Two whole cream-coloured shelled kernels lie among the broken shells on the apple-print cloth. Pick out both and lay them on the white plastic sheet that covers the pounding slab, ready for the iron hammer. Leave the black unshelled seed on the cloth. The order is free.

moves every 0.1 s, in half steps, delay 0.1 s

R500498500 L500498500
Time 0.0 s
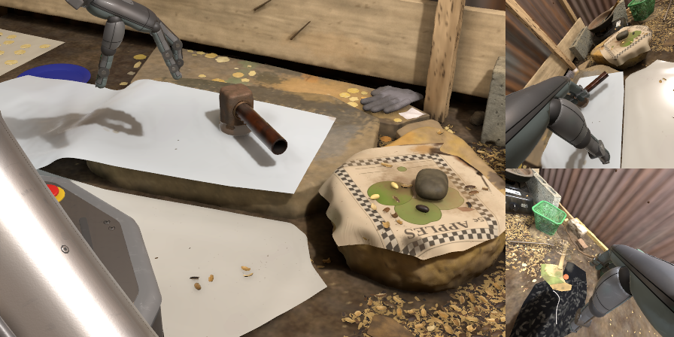C532 R601623338500600500595500531114t518487647i525624648m505625649r485625645l467623622e501590298 L449636551500600500405500469114t518513647i525376648m505376649r485375645l467377622e339571545

Lm500502500
Li498500500m500523498r500512501l500503502
Li495500500m500552482r500549492l502526508
Li494500499m502563454r502569465l507563495
Lm503544450r503557437l509571461
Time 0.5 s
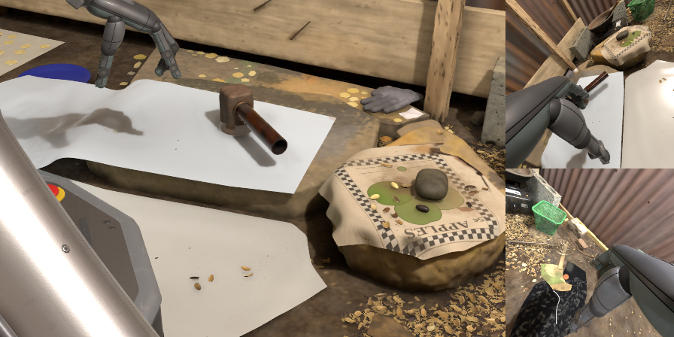C532 R601623338500600500595500531114t518487647i525624648m505625649r485625645l467623622e501589298 L449636551500600500405500469098t518513647i521376648m505418638r485411642l468396629e339571545

Li498499500m502518466r503525446l506544446
Ll501511459
Lm500501492r500500493l500499484
Li499503501m500500494r500500498l500499493
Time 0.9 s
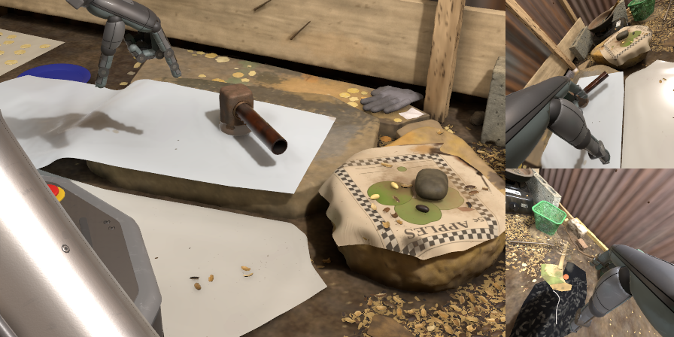C532 R601623338500600500595500531114t518487647i525624648m505625649r485625645l467623622e501589298 L449636551500600500405500469083t518513647i519376648m507448592r488452580l474454575e339571545

L508498494t500497501i499509502
L525498487t500493501i500512501
L551498476t500490501i500512501
L573496466t500489500i500510500
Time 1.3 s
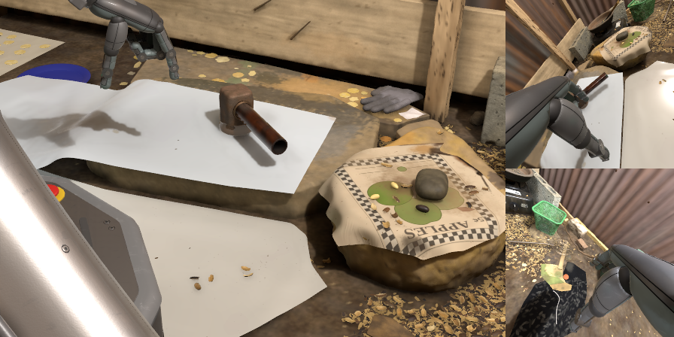C532 R601623338500600500595500531114t518487647i525624648m505625649r485625645l467623622e501589298 L452636550500600500405500469070t518506648i518389649m507448588r488452579l474454571e342576544

L589496459t500490500i500510500
L597496456t500490500i500510496
L600496455t500490499i500510490
L600496455t500490495i500509485
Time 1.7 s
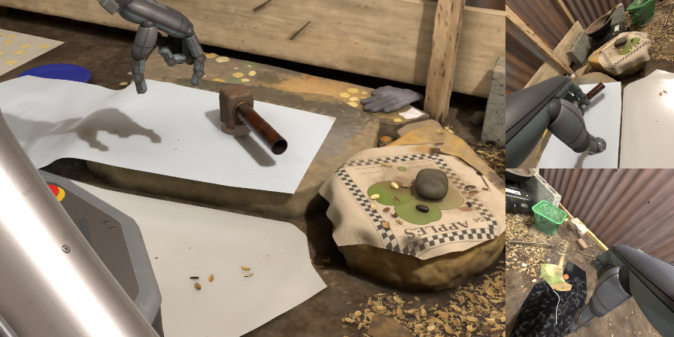C532 R601623338500600500595500531114t518487647i525624648m505625649r485625645l467623622e501590298 L468636543500600500405500469049t518492648i518403645m507448588r488452579l474454571e358594536

L601496452t499490488i501509485
L599496453t501490483i502509490
L601494452t501491485i502509496
L600494455t501491491i501510499
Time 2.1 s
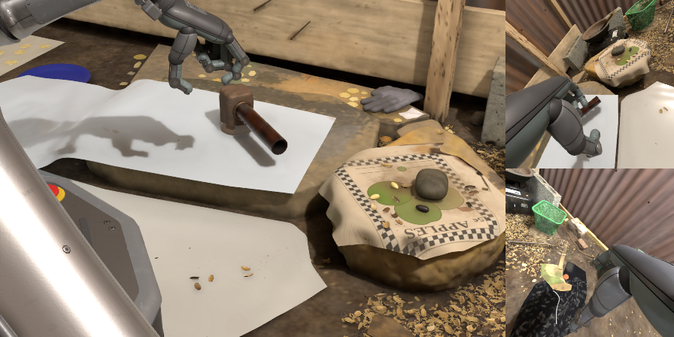C532 R601623338500600500595500531114t518487647i525624648m505625649r485625645l467623622e501589298 L485636535500600500405500469029t519478631i520416630m507448588r488452579l474454571e380609524

L600496455t501491497i501505500
L598496454t501491499i500505500
L585496459t501494500i500504500
L567496469t500494500i500504500
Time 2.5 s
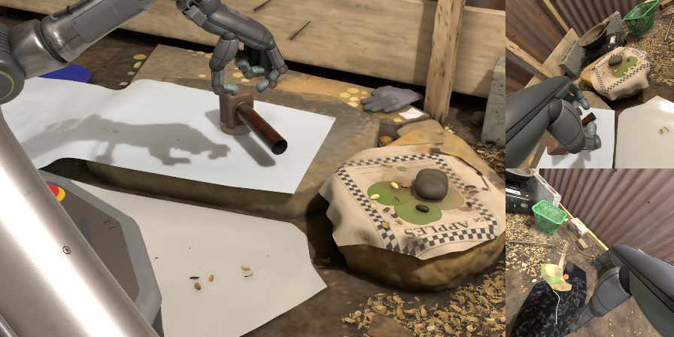C532 R601623338500600500595500531114t518487647i525624648m505625649r485625645l467623622e501589298 L500635528500600500405500469016t520469628i520422630m507448588r488452579l474454571e395615515

L544496481t500502500r500500499
L526498489t500500499i501504498m500500497r500500496l501499497
L512498493t500501500i500501500m500500501r500501500l501500500
Lt500496500m500500501r500500501
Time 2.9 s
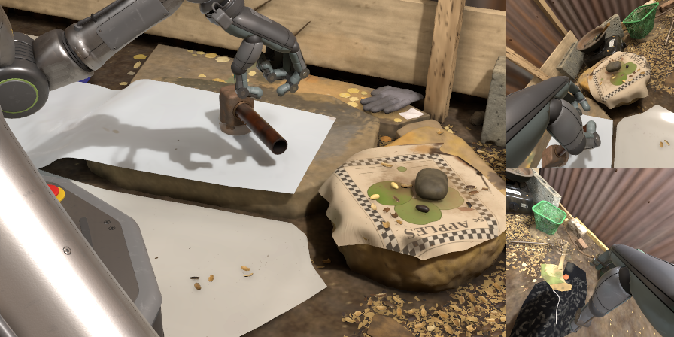C532 R601623338500600500595500531114t518487647i525624648m505625649r485625645l467623622e501589298 L508635524500600500405500469012t520467627i521426629m507448586r488452576l475453569e406617509

Lt500499500i500501500l500500501
Lt501497499i501503499m500500498r500499498l500499498
Lt500498500i500499500m500500501r500500501l500499500
Lt500499500i500501500m500499500r500501500
Lt500500501i499498501m500500501r500500501l500501501
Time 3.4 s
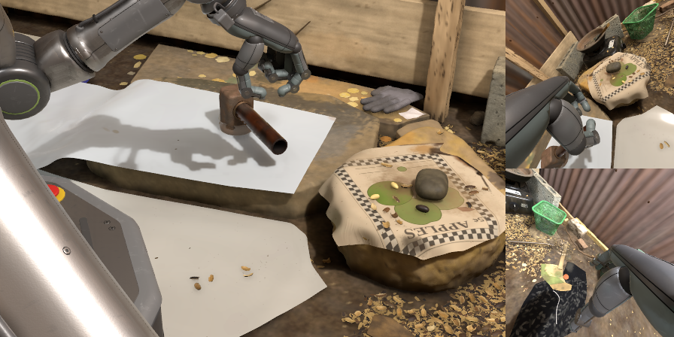C532 R601623338500600500595500531114t518487647i525624648m505625649r485625645l467623622e501589298 L508635524500600500405500469009t521464628i521425630m507448588r488452578l474454571e407617508

hold
Li500499500m500500501
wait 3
L516502502
L536508502
L567516504
L587522504
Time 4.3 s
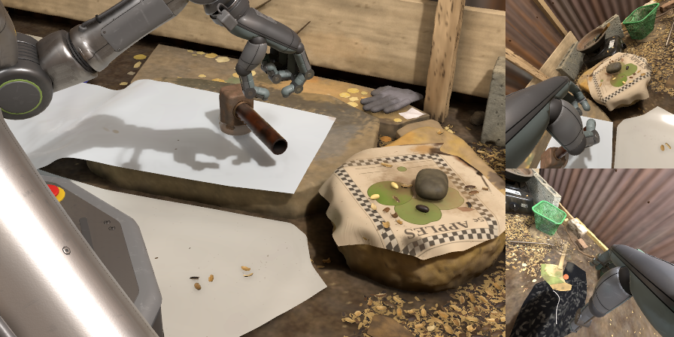C532 R601623338500600500595500531114t518487647i525624648m505625649r485625645l467623622e501589298 L511636524500600500405500469009t521464628i521425630m507448588r488452578l474454571e411617507

L604524503
L604526503
L586520502
L562514502
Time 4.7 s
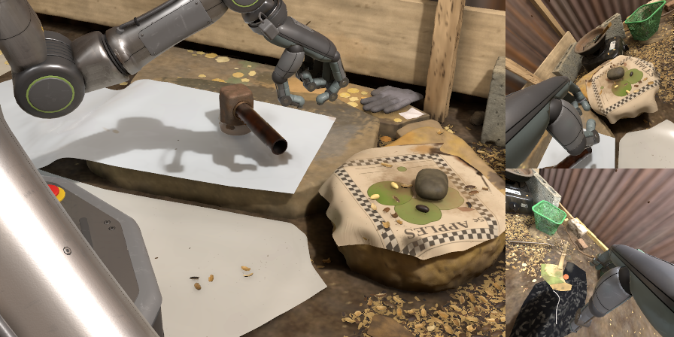C532 R601623338500600500595500531114t518487647i525624648m505625649r485625645l467623622e501589298 L528640525499600500405499469009t521464628i521425630m507448589r488452578l474454571e426614505

L538508501
L522504501
hold
L504500500
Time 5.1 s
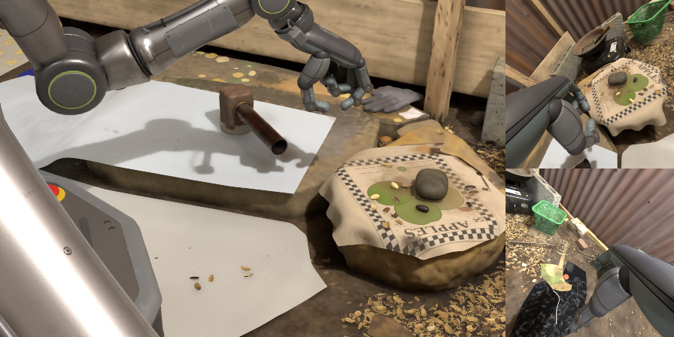C532 R601623338500600500595500531114t518487647i525624648m505625649r485625645l467623622e501589298 L535642525499600500405499469010t521464628i521425630m507448589r488452578l474454571e431613505

hold
hold
hold
L501502497500494500500
L504504494500486500500
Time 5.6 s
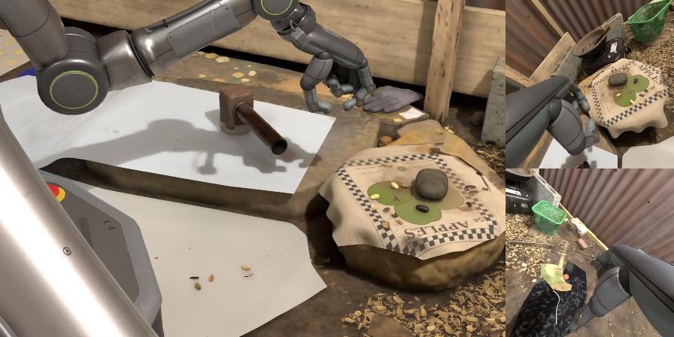C532 R601623338500600500595500531114t518487647i525624648m505625649r485625645l467623622e501589298 L535642525500600500405500469010t521464628i521425630m507448589r488452578l474454571e431613504

L508508488498474501500
L509510485498464501500
L511514480498458501500
L513516479498454501500
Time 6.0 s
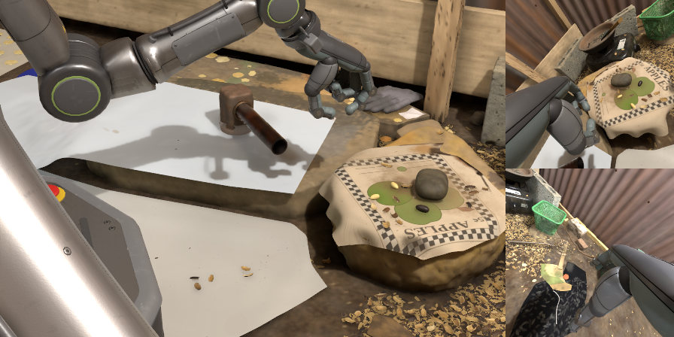C532 R601623338500600500595500531114t518487647i525624648m505625649r485625645l467623622e501589298 L537644523499600499412499452010t521464628i521425630m507448589r488452578l474454571e433614497

L515516478498454501500
L515516478498454501500
L515516478498454501500
L512516477498454501500
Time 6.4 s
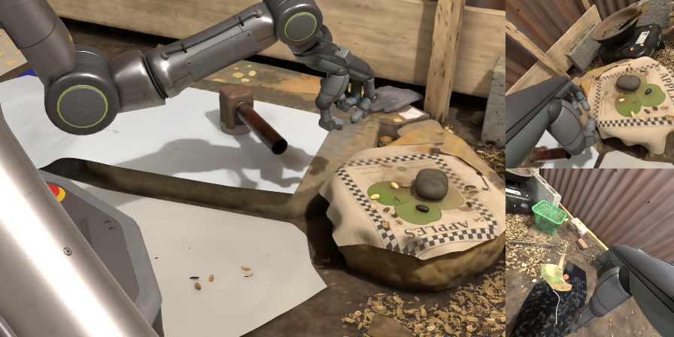C532 R601623338500600500595500531114t518487647i525624648m505625649r485625645l467623622e501589298 L539647519499600497429497430010t521464628i521425630m507448589r488452578l474454571e439614488

L512516477499454503500
L514516477499454503500
L515516478499454503500
L513516479498454501500
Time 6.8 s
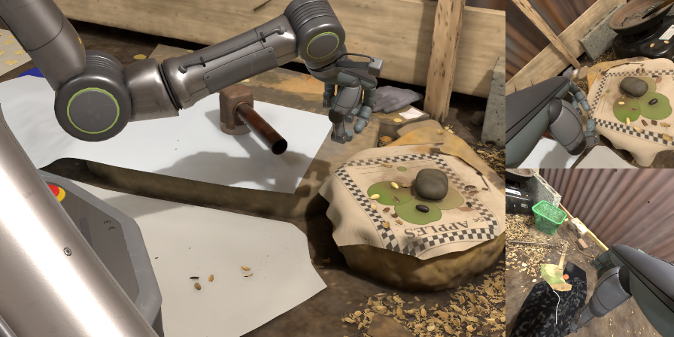C532 R601623338500600500595500531114t518487647i525624648m505625649r485625645l467623622e501589298 L541650515499600495447496415010t521464628i521425630m507448589r488452578l474454571e443613482

L513514479498454501500
L513516479498454501500
L514516477498454501500
L514516477498454501500
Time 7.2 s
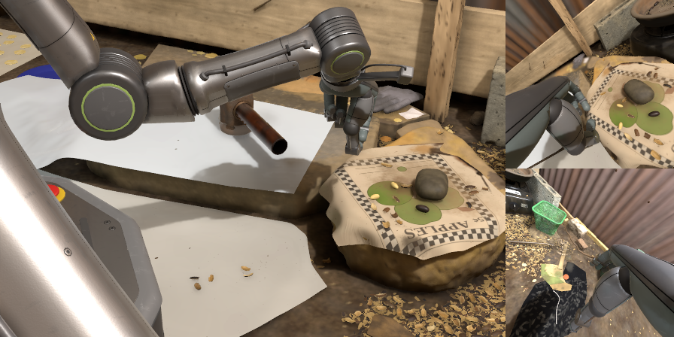C532 R601623338500600500595500531114t518487647i525624648m505625649r485625645l467623622e501589298 L544653512500600494472494404010t521464628i521425630m507448589r488452578l474454571e450610477

L515516478498454501500
L515516478499454503500
L514516477497454503500
L514514477496454502500
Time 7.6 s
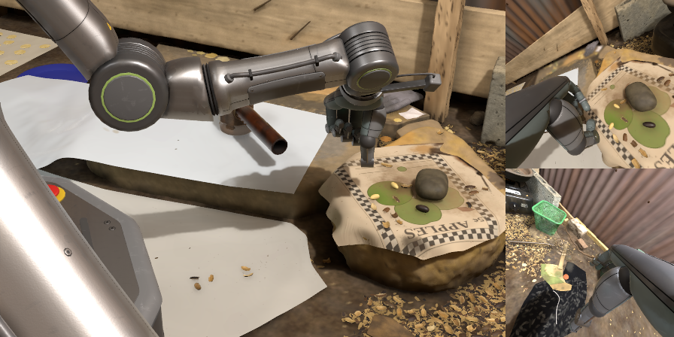C532 R601623338500600500595500531114t518487647i525624648m505625649r485625645l467623622e501589298 L547657507501600493503493400010t521464628i521425630m507448589r488452578l474454571e460603475

L513514479496454502500
L512514482498456501500
L511510484498464501500
L506506489498474501500
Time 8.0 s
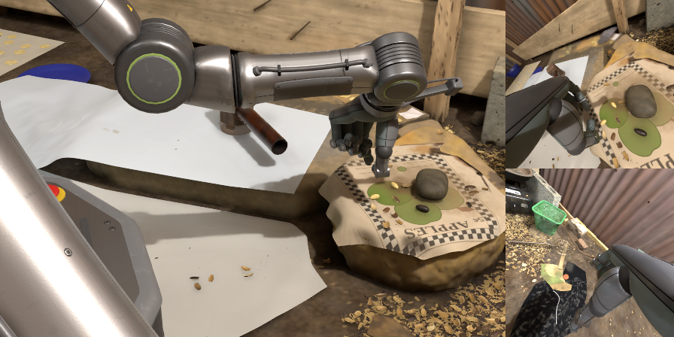C532 R601623338500600500595500531114t518487647i525624648m505625649r485625645l467623622e501589298 L549659504503600492528492404010t521464628i521425630m507448589r488452578l474454571e469596475

L504502494498484501500
L501500497
L501500497
hold
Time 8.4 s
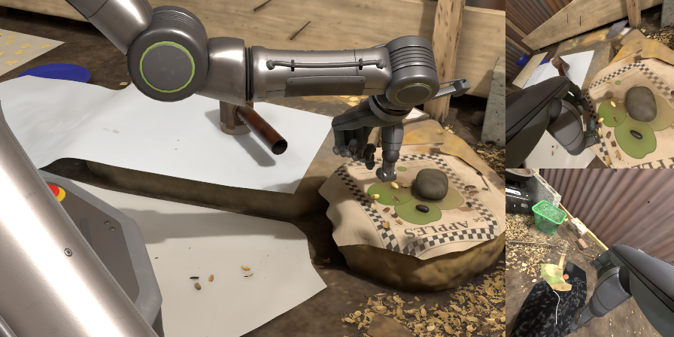C532 R601623338500600500595500531114t518487647i525624648m505625649r485625645l467623622e501589298 L549660503503600492535491407010t521464628i521425630m507448589r488452578l474454571e472594475

hold
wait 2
L500512500
L501528502
L501546502
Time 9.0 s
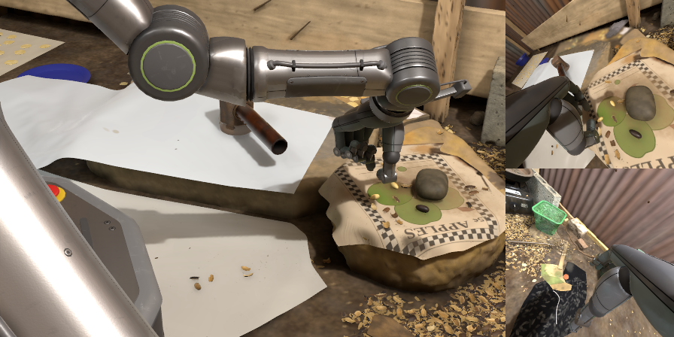C532 R601623338500600500595500531114t518487647i525624648m505625649r485625645l467623622e501589298 L550662503503600492535491407010t521464628i521425630m507448589r488452578l474454571e473593475

L501552502
L500548500
L500538500
L500526500
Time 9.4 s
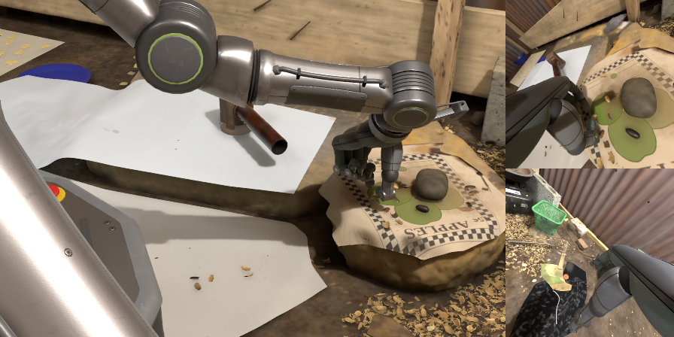C532 R601623338500600500595500531114t518487647i525624648m505625649r485625645l467623622e501589298 L550670503503600492535491407010t521464628i521425630m507448589r488452578l474454571e475591476

L500520500
L498514501
hold
L497504499
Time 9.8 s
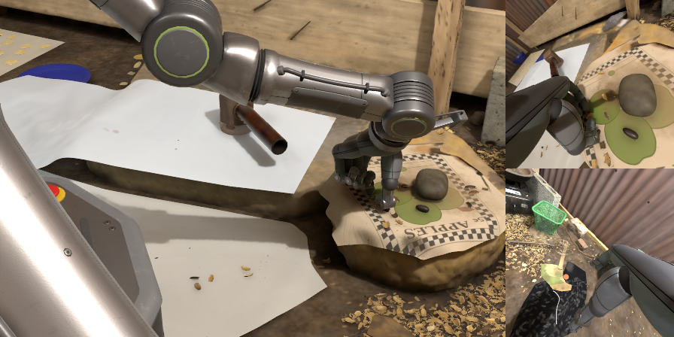C532 R601623338500600500595500531114t518487647i525624648m505625649r485625645l467623622e501589298 L550673503503600492535492407009t521464628i521426629m507448589r488452578l474454571e477589476

hold
Li499499502
Li499498502
Lt500496500i500502502
L497500499t500495500i500504501
L497498499
Lt500497500i500504501
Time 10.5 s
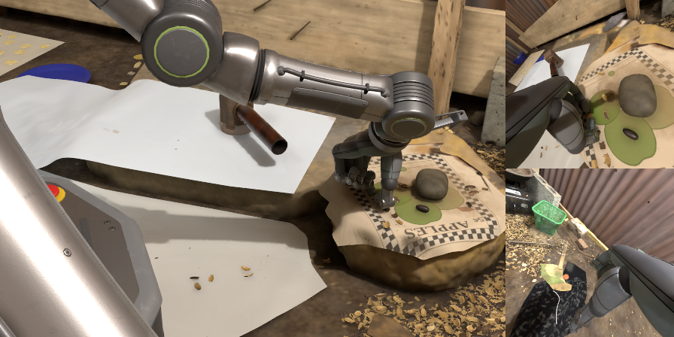C532 R601623338500600500595500531114t518487647i525624648m505625649r485625645l467623622e501589298 L550673503503600492535492407004t521460628i521429629m507448588r488452578l474454571e477589476

Lt500498500i500504501
Lt500497500i501505501
Lt500497500i501505500
L499500498t500496500i501505500
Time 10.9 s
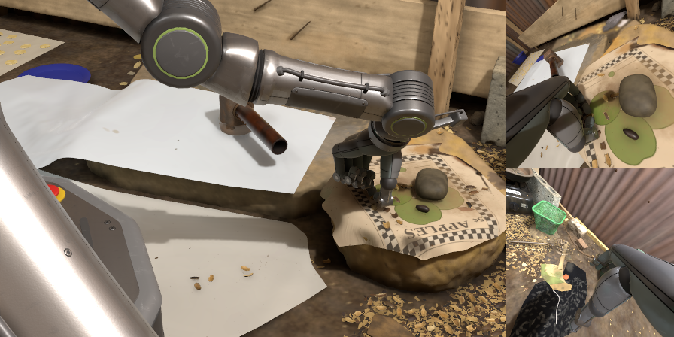C532 R601623338500600500595500531114t518487647i525624648m505625649r485625645l467623622e501589298 L550673503503600492535492407000t521457628i522434630m507448588r488452578l474454571e476590476

Lt500499499i500501499
Lt500497498i500504498m500500498r500500499l501499499
Lt500495497i500505497m500500496r500500496l501499497
hold
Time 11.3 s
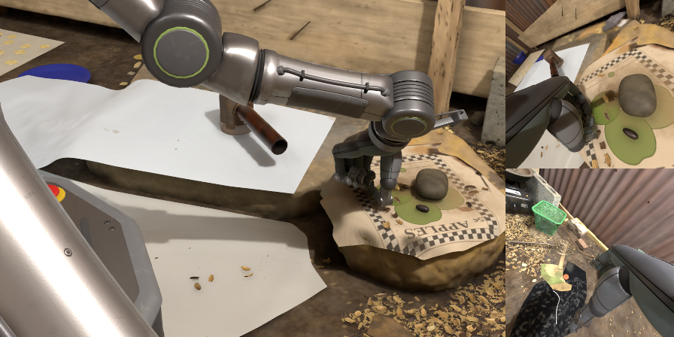C532 R601623338500600500595500531114t518487647i525624648m505625649r485625645l467623622e501589298 L550673503503600492535491407000t521456628i522435630m507448588r488452578l474454570e477589476

L497494499m500500496r500500496l501500497
L497484499m500500496r500500497l501499497
L499466498m500500496r500500497
L500446500m500500496r500499497l500500497
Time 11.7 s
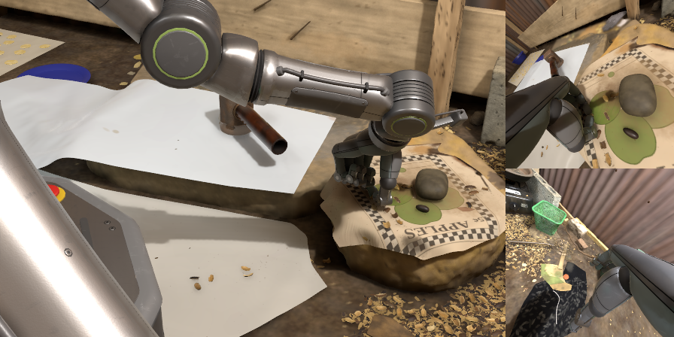C532 R601623338500600500595500531114t518487647i525624648m505625649r485625645l467623622e501589298 L550672503503600492535491407000t520456628i522435630m508448583r488452573l475453566e476590476

L500438500
L498440501m500499497r500499497l500499498
L497454499
hold
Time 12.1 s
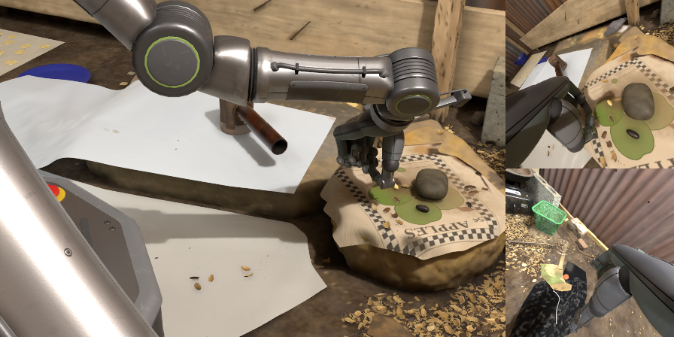C532 R601623338500600500595500531114t518487647i525624648m505625649r485625645l467623622e501589298 L550663503503600492535491407000t520456628i522435630m508448578r488451570l475452563e473593476

L498488501m500500499r499499499l500499499
hold
hold
hold
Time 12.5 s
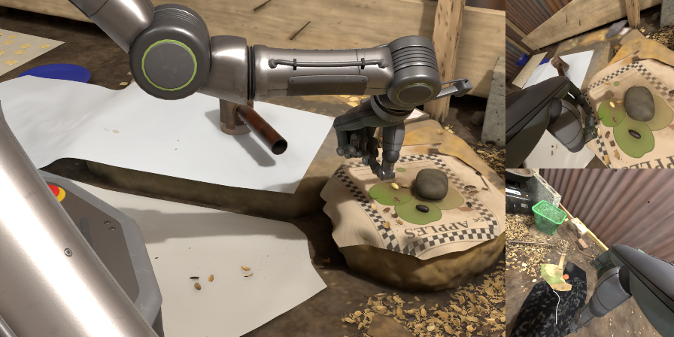C532 R601623338500600500595500531114t518487647i525624648m505625649r485625645l467623622e501589298 L550660503503600492535491407000t520456628i522435630m508447577r488450568l474450562e473593475

L500498500
L497498503
L484494513
L467490529502498499500
L442488551
L419490570503500501500
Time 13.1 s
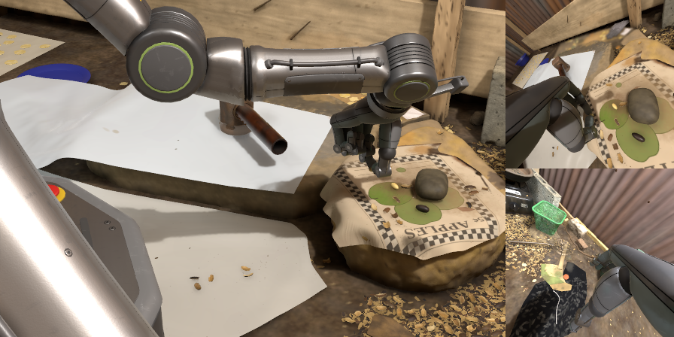C532 R601623338500600500595500531114t518487647i525624648m505625649r485625645l467623622e501589298 L547659506503600492535492407000t520456628i522435630m508447577r488450568l474450562e468597477

L403496583
L395500591503500503500
L394504594
L394506594505500502500
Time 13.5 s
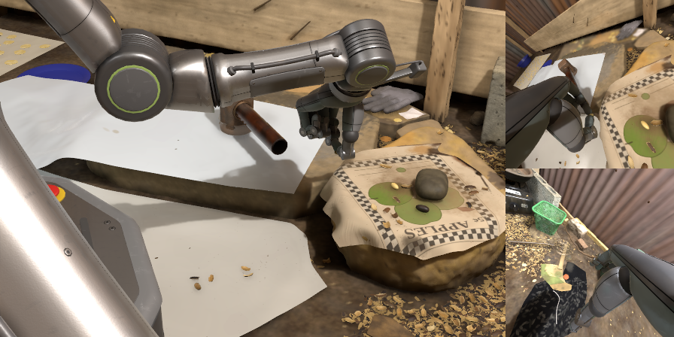C532 R601623338500600500595500531114t518487647i525624648m505625649r485625645l467623622e501589298 L531658520502600494536493407000t520456628i522435630m508447577r488450568l474450562e453608484

L394506594
L394506594505500502500
L393506594
L394508594503500503500
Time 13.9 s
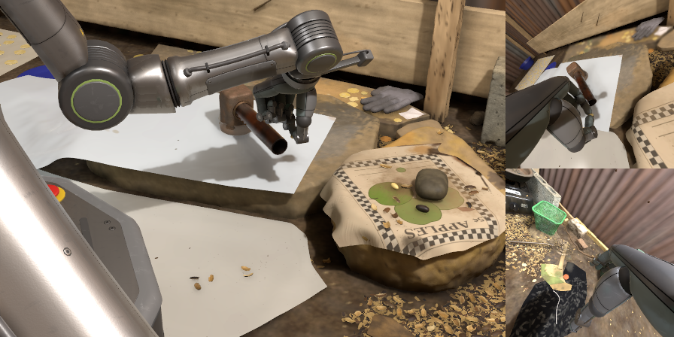C532 R601623338500600500595500531114t518487647i525624648m505625649r485625645l467623622e501589298 L514659536502600496535496407000t520456628i522435630m508447577r488450568l474450562e437614493

L394506594
L394506594503500503500
L394506594
L396512593505500502500
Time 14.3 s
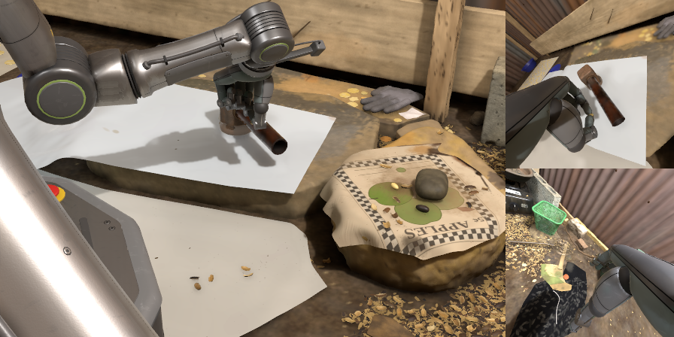C532 R601623338500600500595500531114t518487647i525624648m505625649r485625645l467623622e501589298 L496661552500600498535498407000t520456628i522435630m508447577r488450568l474450562e420616505

L404532585
L416558573
L443586551
L468598527
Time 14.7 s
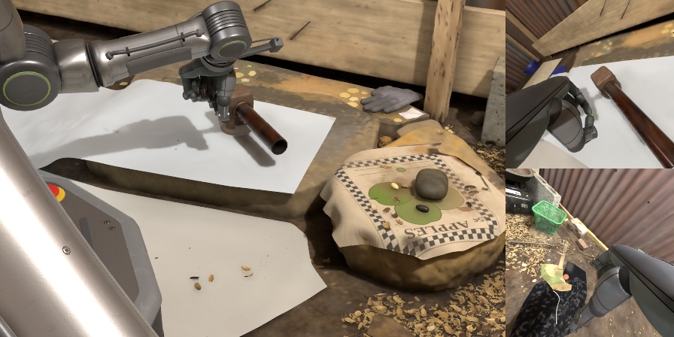C532 R601623338500600500595500531114t518487647i525624648m505625649r485625645l467623622e501589298 L480667566500600499535500406000t520456628i522435630m508447577r488450568l474450562e407615514

L489588509
L496568500
L501548497
L501534497
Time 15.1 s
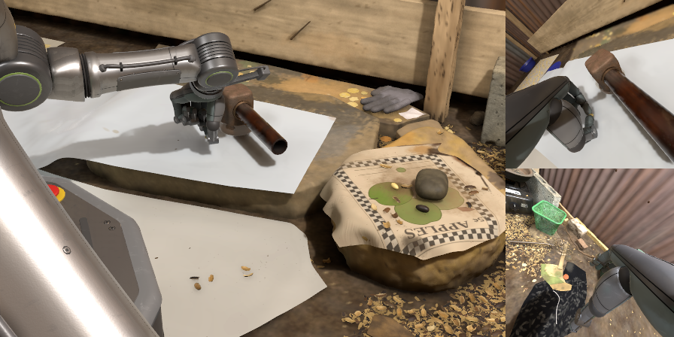C532 R601623338500600500595500531114t518487647i525624648m505625649r485625645l467623622e501589298 L477682568499600499535500406000t520456628i522435630m508447577r488450568l474450562e407616511

L502520499
L500508500
hold
hold
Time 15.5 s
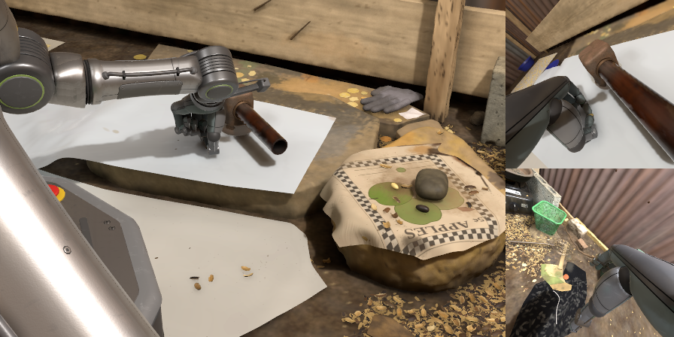C532 R601623338500600500595500531114t518487647i525624648m505625649r485625645l467623622e501589298 L477685568500600500535500407000t520456628i522435630m508447577r488450568l474450562e408616511

L500498500t501497499i501503499
L500496500t500499500i500501500
Lt500501500i500499500
L500496500
Lt500501500
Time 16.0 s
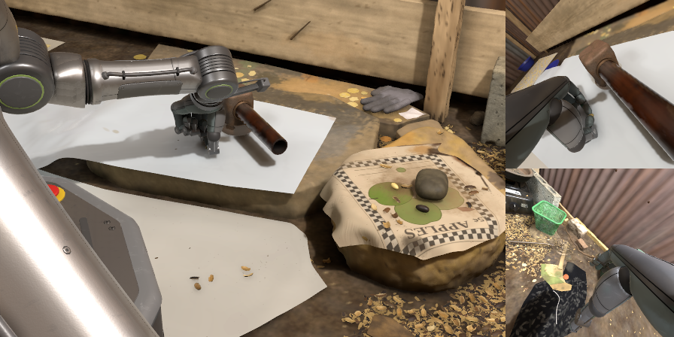C532 R601623338500600500595500531114t518487647i525624648m505625649r485625645l467623622e501589298 L477685568500600500535500406000t520456628i522435630m508447577r488450568l474450562e408616511

L500496500t500502500i500499500
L500484500t500504500i499495500m500500502r500501502l500501502
L500466500t500507500i499492500m500501507r500501505
L500440500t500508500i499491499m500500507r500501504l501503504
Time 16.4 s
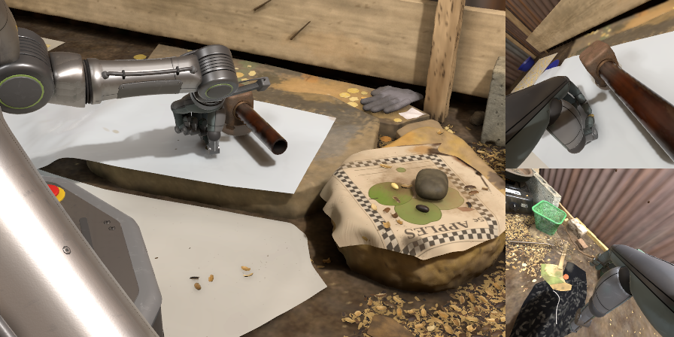C532 R601623338500600500595500531114t518487647i525624648m505625649r485625645l467623622e501589298 L477684568500600500535500406001t520458628i522433630m508447577r488450569l474451562e408616511

L502418499t500505500m500500503l500501503
L515402489500502500500t501501500m500500505r500500502l500500502
L532400478500508500500r500500502l501500502
L559420459501520497500m500500504r500500502l501500502
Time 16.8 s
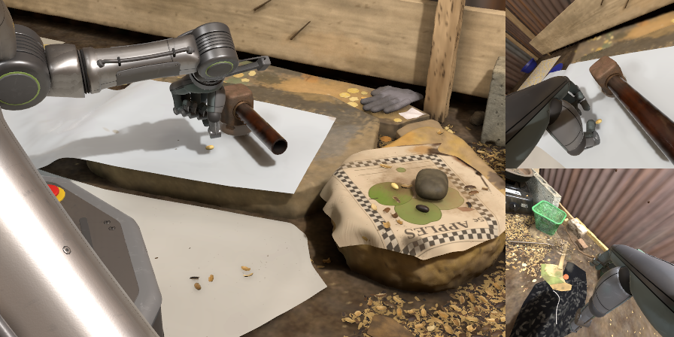C532 R601623338500600500595500531114t518487647i525624648m505625649r485625645l467623622e501589298 L479670567500600500535500406011t521465628i521424629m508448585r488451574l474453566e407615513

L579448446501530497500r500500502
L598472434502538495500r500500502l500500502
L607484430502540495500r500500502l500500502
L608490427502540495500r500500502
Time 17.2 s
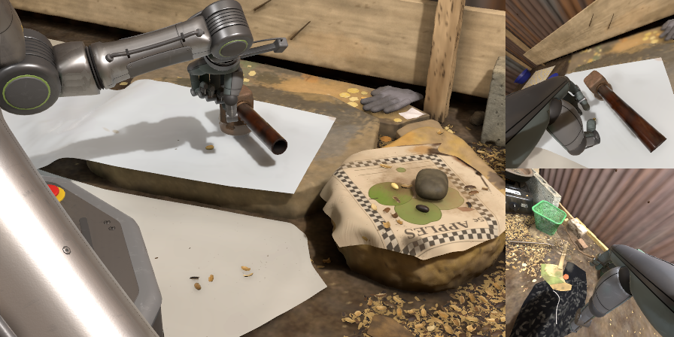C532 R601623338500600500595500531114t518487647i525624648m505625649r485625645l467623622e501589298 L492661558502600501518501402011t521465628i521424629m508448588r488451576l474453569e414617506

L610492426502540495500l501500501
L608492427502540495500r500501501
L608492427502540495500r500501501l501501501
L608492427501538493500
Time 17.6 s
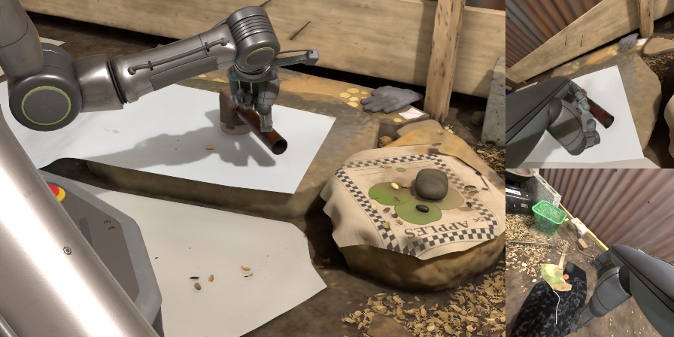C532 R601623338500600500595500531114t518487647i525624648m505625649r485625645l467623622e501589298 L508660548504600501498501400011t521465628i521424629m508448588r488452578l475453570e422617498

L610492426501538493500
L610492426501538493500
L610492426501540493500
L608492427501540493500
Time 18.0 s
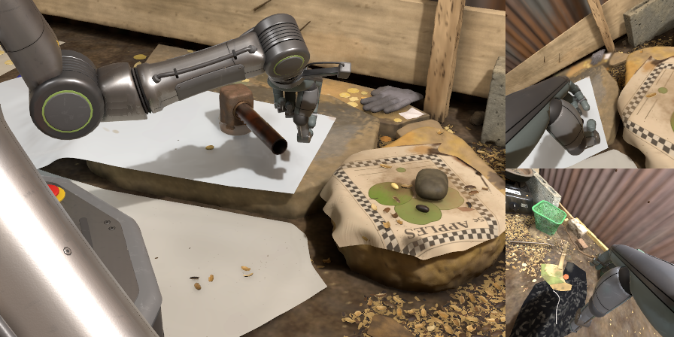C532 R601623338500600500595500531114t518487647i525624648m505625649r485625645l467623622e501589298 L530659534507600501472503404011t521465628i521424629m508448588r488452579l475454571e435615488

L608494427501540493500
L607498430501538493500
L600506433502536495500
L581510445502528495500
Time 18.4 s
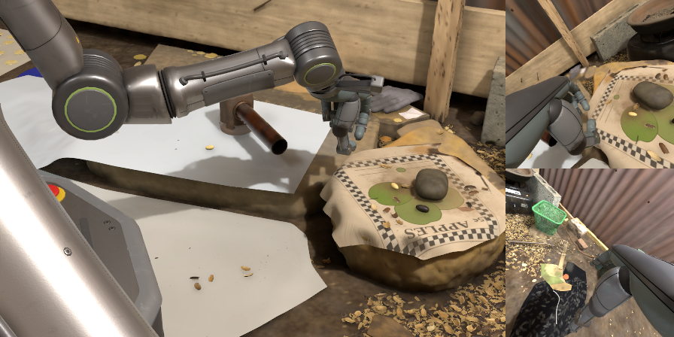C532 R601623338500600500595500531114t518487647i525624648m505625649r485625645l467623622e501589298 L548658521510599500451505413011t521465628i521424629m508448588r488452579l475454571e446612483

L559510459500522496500
L534506477
L517502488499506498500
hold
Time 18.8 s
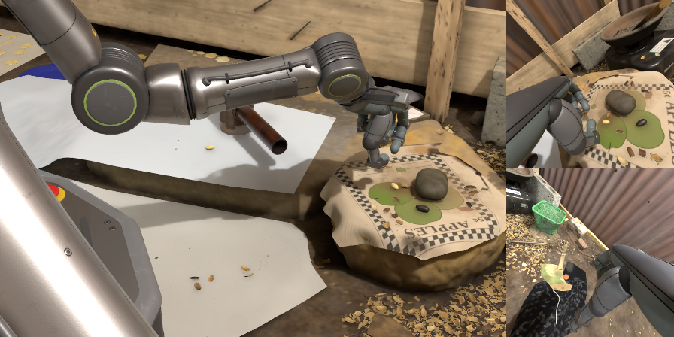C532 R601623338500600500595500531114t518487647i525624648m505625649r485625645l467623622e501589298 L558660514512599499441506420011t521465628i521424629m508448588r488452579l475454571e450609481

L502498499499502498500
hold
L498500501
hold
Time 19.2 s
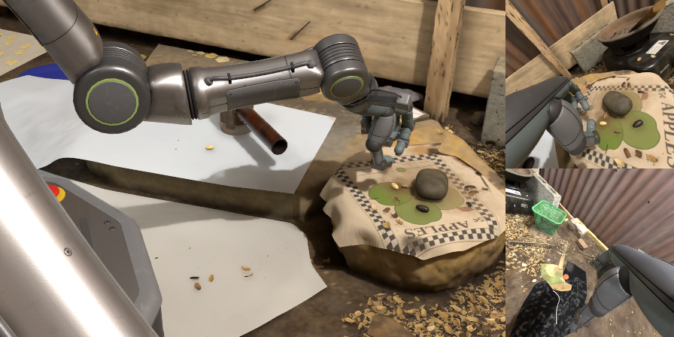C532 R601623338500600500595500531114t518487647i525624648m505625649r485625645l467623622e501589298 L559660514512599499440507420011t521465628i521424629m508448588r488452579l475454571e450609481

hold
L506510493
L510522489
L512538486
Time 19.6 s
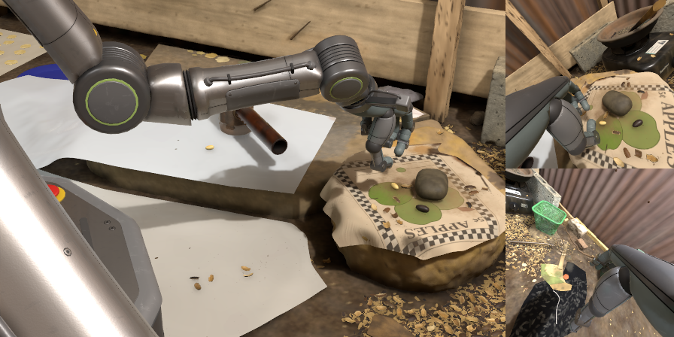C532 R601623338500600500595500531114t518487647i525624648m505625649r485625645l467623622e501589298 L559661514512599499440507420011t521465628i521424629m508448588r488452579l475454571e450609481

L507548491
L502546495
L500538500
L498526501
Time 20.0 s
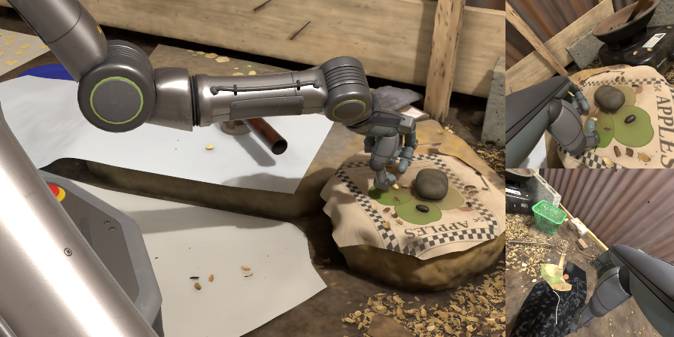C532 R601623338500600500595500531114t518487647i525624648m505625649r485625645l467623622e501589298 L561669512512599499440506420011t521465628i521424629m508448588r488452579l475454571e452608480

L498522501
hold
L500506500
hold
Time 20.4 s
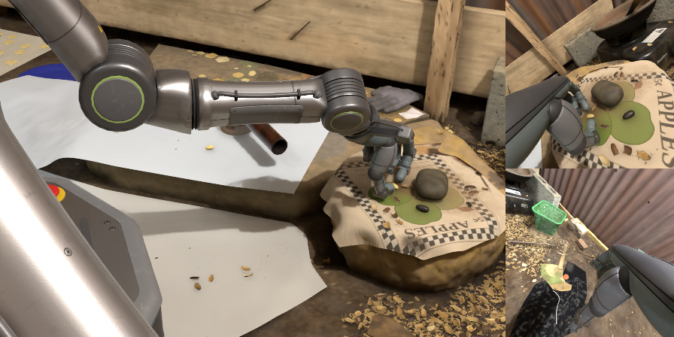C532 R601623338500600500595500531114t518487647i525624648m505625649r485625645l467623622e501589298 L560673512512599499440507420011t521465628i521424629m508448588r488452579l475454571e453608480

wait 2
Lt499497500i500503500
L500500500t499496500i500504500
Lt500496500i501504500
Li500504500
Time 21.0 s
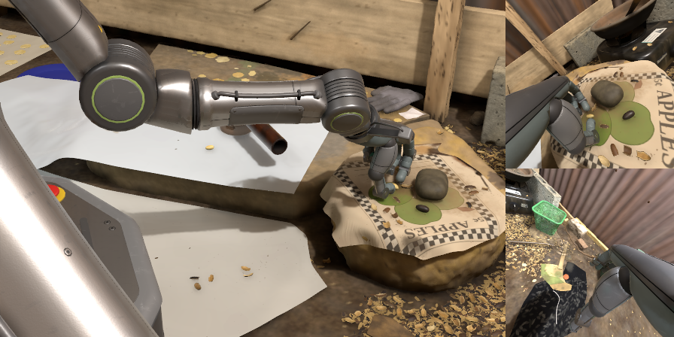C532 R601623338500600500595500531114t518487647i525624648m505625649r485625645l467623622e501589298 L561673512512599499440507420007t520461628i521426629m508448588r488452579l475454571e453608480

Li500504500
Lt500498500i500504500
Lt500497500i501505500
Lt500496500i501505500
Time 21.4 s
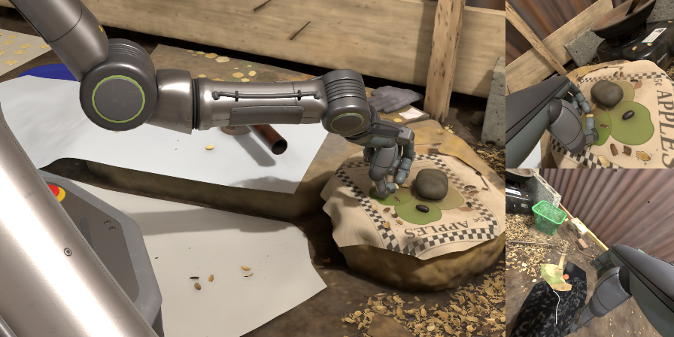C532 R601623338500600500595500531114t518487647i525624648m505625649r485625645l467623622e501589298 L561673512512599499440507420002t521459628i522431630m508448588r488452579l475454571e453608480

Lt500496500i500505500
Lt500496500i500505500
Lt500499499i500502499
L498500501t501496498i501504498m500500497r500499497l500499498
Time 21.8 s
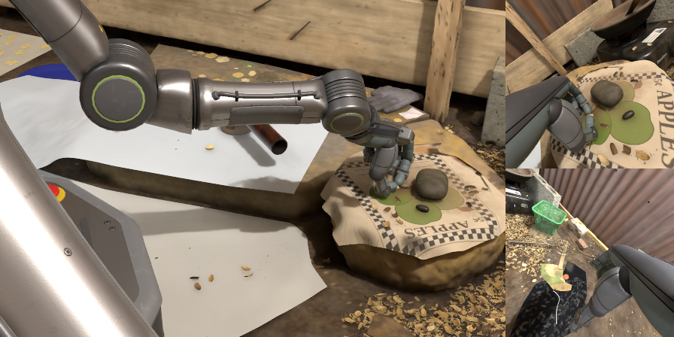C532 R601623338500600500595500531114t518487647i525624648m505625649r485625645l467623622e501589298 L561673512512599499440507420000t520456629i522435631m508448588r488452579l475454571e453608480

Li501505497m500500496r500500496l501500497
L498498501l501500497
L498488501m500500496r500500497l501500497
L500476500t500496498m500500496r500500497l500500497
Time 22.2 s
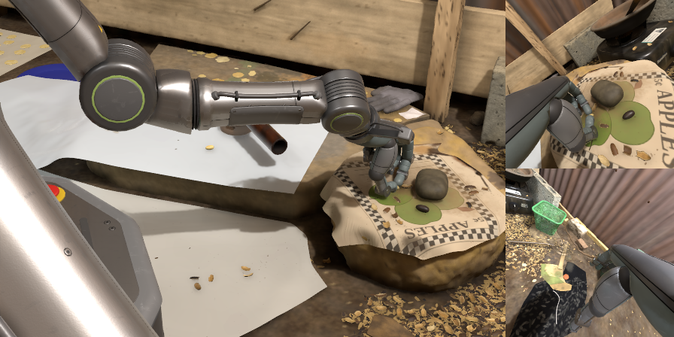C532 R601623338500600500595500531114t518487647i525624648m505625649r485625645l467623622e501589298 L561673512512599499440507420000t521456628i522436630m508448584r488452575l475454568e453608480

L500454500m500500496r500500497l500500497
L500442500m500500496r500499497l500499497
L500438500
L500446500m500499498r500499498l500499498
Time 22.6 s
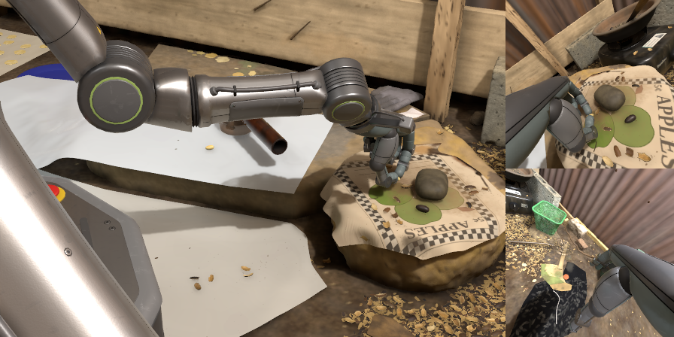C532 R601623338500600500595500531114t518487647i525624648m505625649r485625645l467623622e501589298 L561666512512599499440507420000t521456628i522436630m508448578r488452571l475453564e452608480

L500464500
Lr500499498l500499499
hold
hold
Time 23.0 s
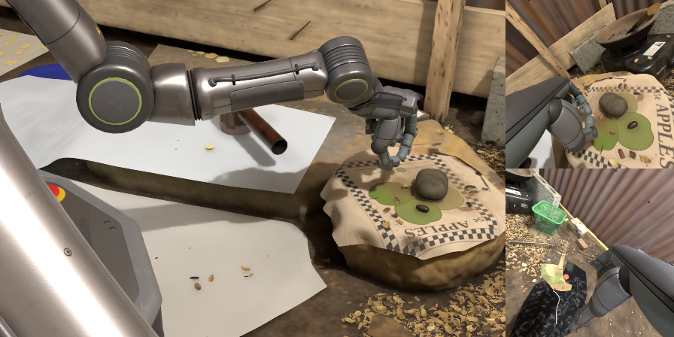C532 R601623338500600500595500531114t518487647i525624648m505625649r485625645l467623622e501589298 L561660512512599499440507420000t521456628i522436630m508447577r488451569l474452562e452608480

L482494510500498500500
L462490523501494502500
L431488543499490503500
L411488556499488503500
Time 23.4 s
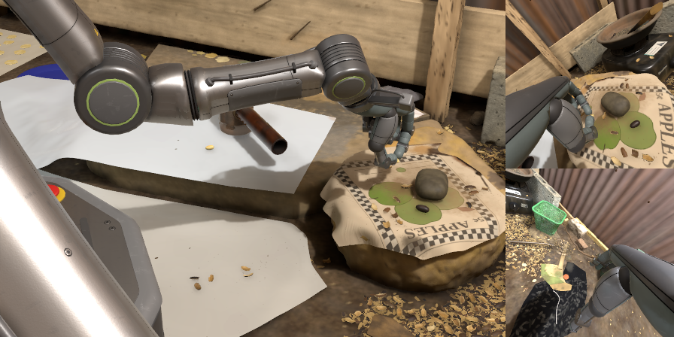C532 R601623338500600500595500531114t518487647i525624648m505625649r485625645l467623622e501589298 L557659514512599500442507419000t521456628i522436630m508447577r488451569l474451562e448610481

L393494566500486504500
L386498569500484504500
L383502572500484504500
L381504573498484505500
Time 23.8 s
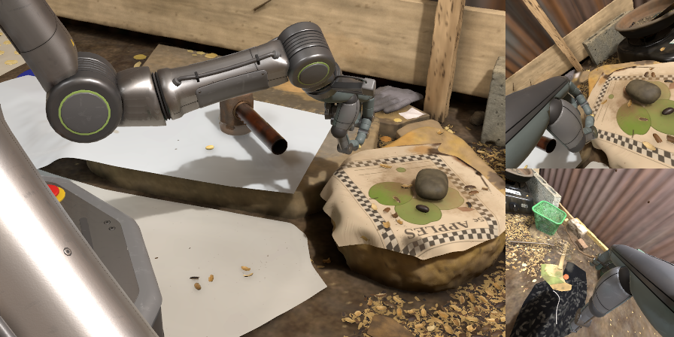C532 R601623338500600500595500531114t518487647i525624648m505625649r485625645l467623622e501589298 L542658524510599500447505415000t521456628i522436630m508447577r488451569l474451562e438615485

L381506573498484505500
L381506573499484507500
L381506573501484506500
L381506573501484506500
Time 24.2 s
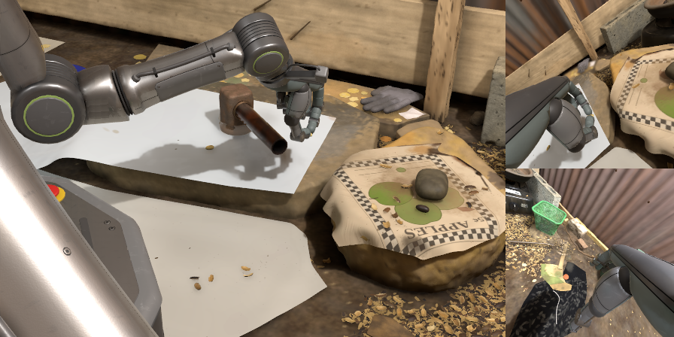C532 R601623338500600500595500531114t518487647i525624648m505625649r485625645l467623622e501589298 L519659538507600500457503410000t521456628i522436630m508447577r488451569l474451562e418619495

L381506573500484504500
L381506573498484505500
L381504573498484505500
L381506573499484507500
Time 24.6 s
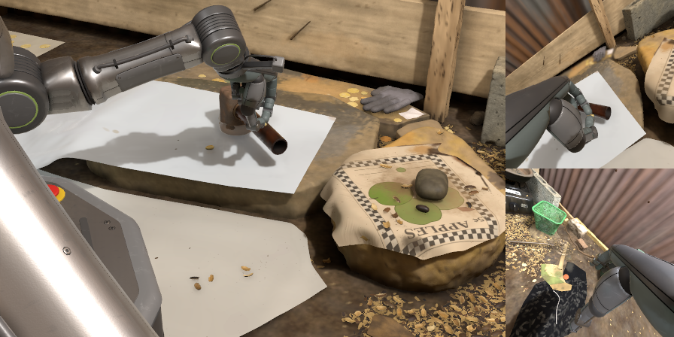C532 R601623338500600500595500531114t518487647i525624648m505625649r485625645l467623622e501589298 L499660550504600500465502406000t521456628i522436630m508447577r488451569l474451562e402618505

L381506573501484506500
L385512571500484504500
L393534566500484504500
L409560557500488504500
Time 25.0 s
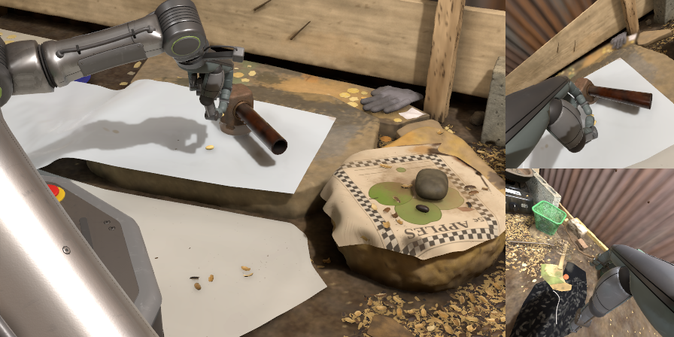C532 R601623338500600500595500531114t518487647i525624648m505625649r485625645l467623622e501589298 L479662562501600500474501403000t521456628i522436630m508447577r488451569l474451562e386614515

L440588537499492503500
L467598519
L489586505
L497566499
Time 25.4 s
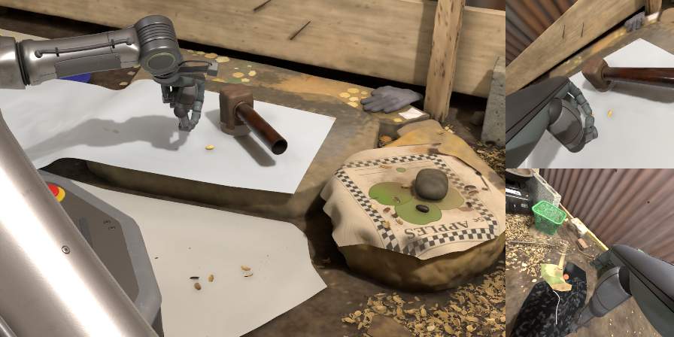C532 R601623338500600500595500531114t518487647i525624648m505625649r485625645l467623622e501589298 L469676569500600499479499402000t521456628i522436630m508447577r488451569l474451562e382614514

L502544499
L502532499
L502520499
hold
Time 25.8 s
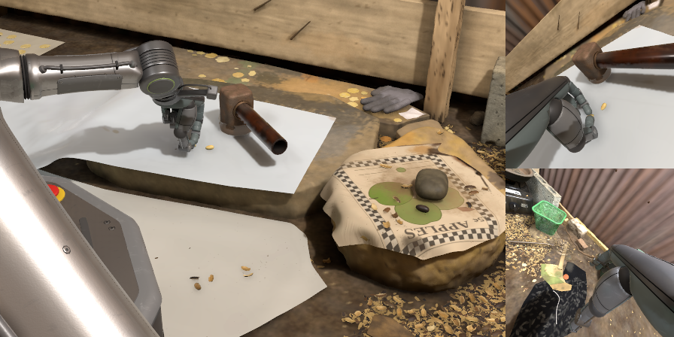C532 R601623338500600500595500531114t518487647i525624648m505625649r485625645l467623622e501589298 L469685569500600500479500402000t521456628i522436630m508447577r488451569l474451562e383615512

hold
hold
L500498500t500498499i500502499
L500496500t500500501i500501500
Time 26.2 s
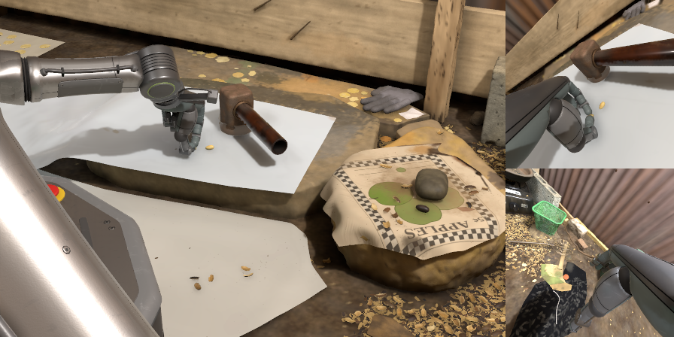C532 R601623338500600500595500531114t518487647i525624648m505625649r485625645l467623622e501589298 L469685569500600500479500402000t520456628i522436630m508447577r488451569l474451562e384615512

Lt500501500i500499500
L498496501
Lt500501500i500498500
L500494500t500502500
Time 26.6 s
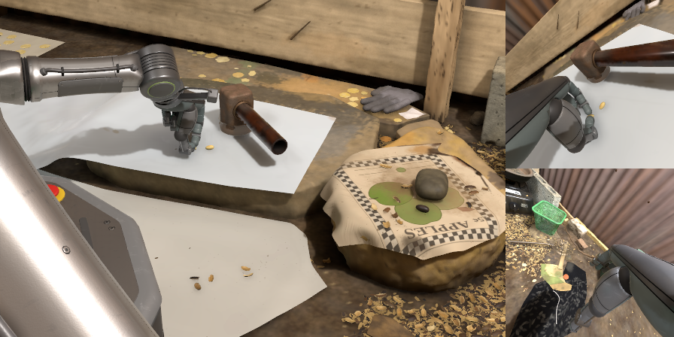C532 R601623338500600500595500531114t518487647i525624648m505625649r485625645l467623622e501589298 L469685569500600500479500402000t520457628i522435630m508447577r488451569l474451562e383615512

L500484500t500505500i499493500m500501505r500501504l501502503
L500468500t500508500i499490499m499500507r500501505l501503504
L500446500t500510501i499489499m499500507l500501506
L500426500t500511502i499489500m500500503r500500502l500500504
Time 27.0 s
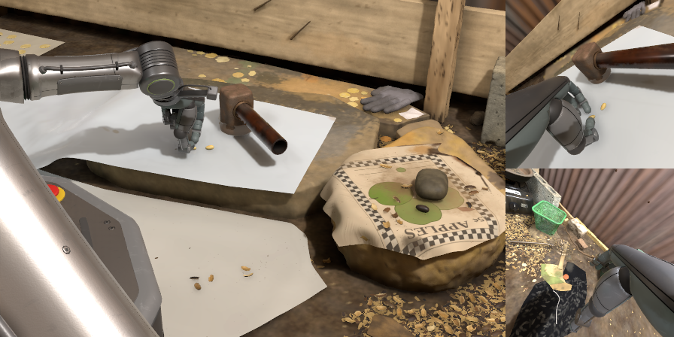C532 R601623338500600500595500531114t518487647i525624648m505625649r485625645l467623622e501589298 L469682569500600500479500402009t520464628i521426630m508447583r489452573l475454566e382615513

L500404500t500507501i499493500m500500503r500500502l500499503
L500392500t500503499m500501503r500500502l500500502
L500390500t500500499m500501503r500500502
L500398500t500499499r500500502l501500501
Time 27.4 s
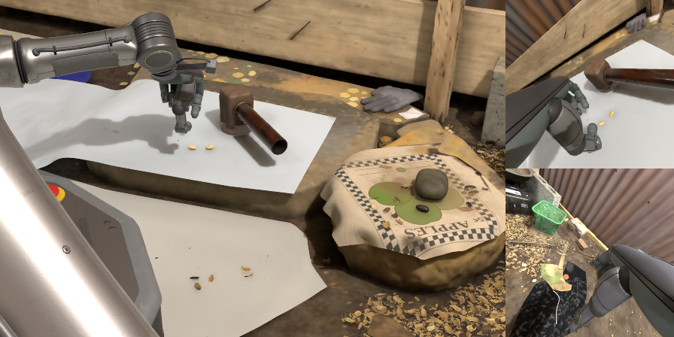C532 R601623338500600500595500531114t518487647i525624648m505625649r485625645l467623622e501589298 L469666569500600500479500402021t520472629i520418629m507448587r489452575l474453570e379611519

L500418500r500500503l501500501
L500440500
L500466500
L500484500
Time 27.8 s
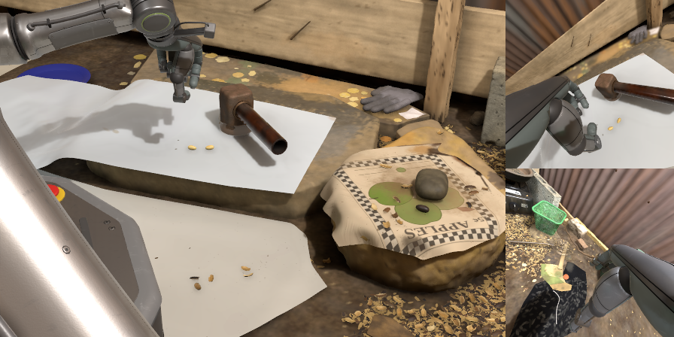C532 R601623338500600500595500531114t518487647i525624648m505625649r485625645l467623622e501589298 L469653569500600500479500402021t520471628i520417629m508448588r489452578l475453571e379608525

hold
hold
hold
hold
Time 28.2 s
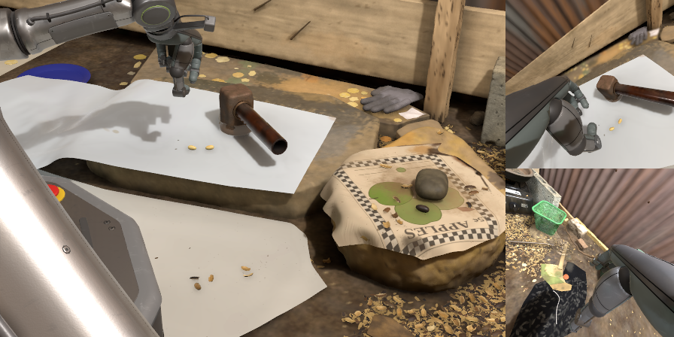C532 R601623338500600500595500531114t518487647i525624648m505625649r485625645l467623622e501589298 L469652569500600500479500402021t520471628i520417629m508448588r489452579l475453571e379608525

hold
hold
hold
hold
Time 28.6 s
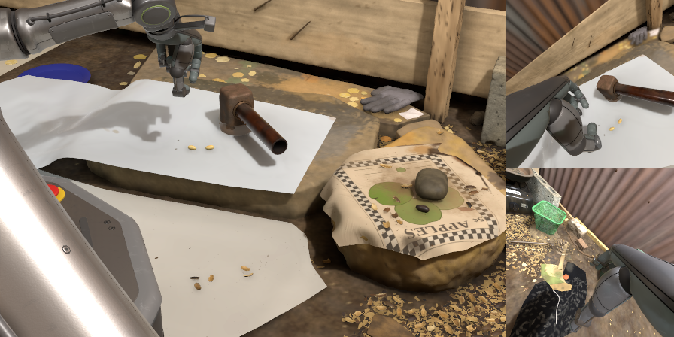C532 R601623338500600500595500531114t518487647i525624648m505625649r485625645l467623622e501589298 L469652569500600500479500402021t520471628i520417629m508448588r489452579l475453571e379608525

hold
hold
hold
hold
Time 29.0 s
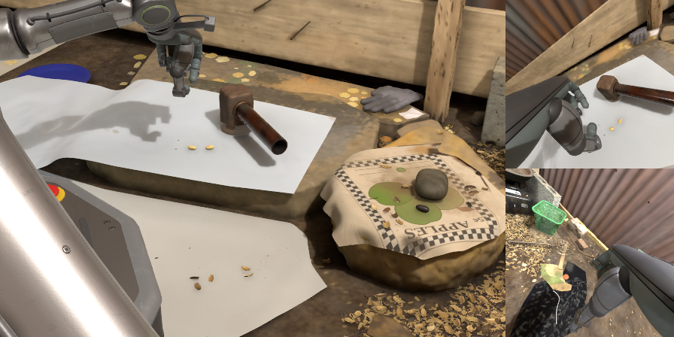C532 R601623338500600500595500531114t518487647i525624648m505625649r485625645l467623622e501589298 L469652569500600500479500402021t520471628i520417629m508448588r489452579l475453571e379608525

done
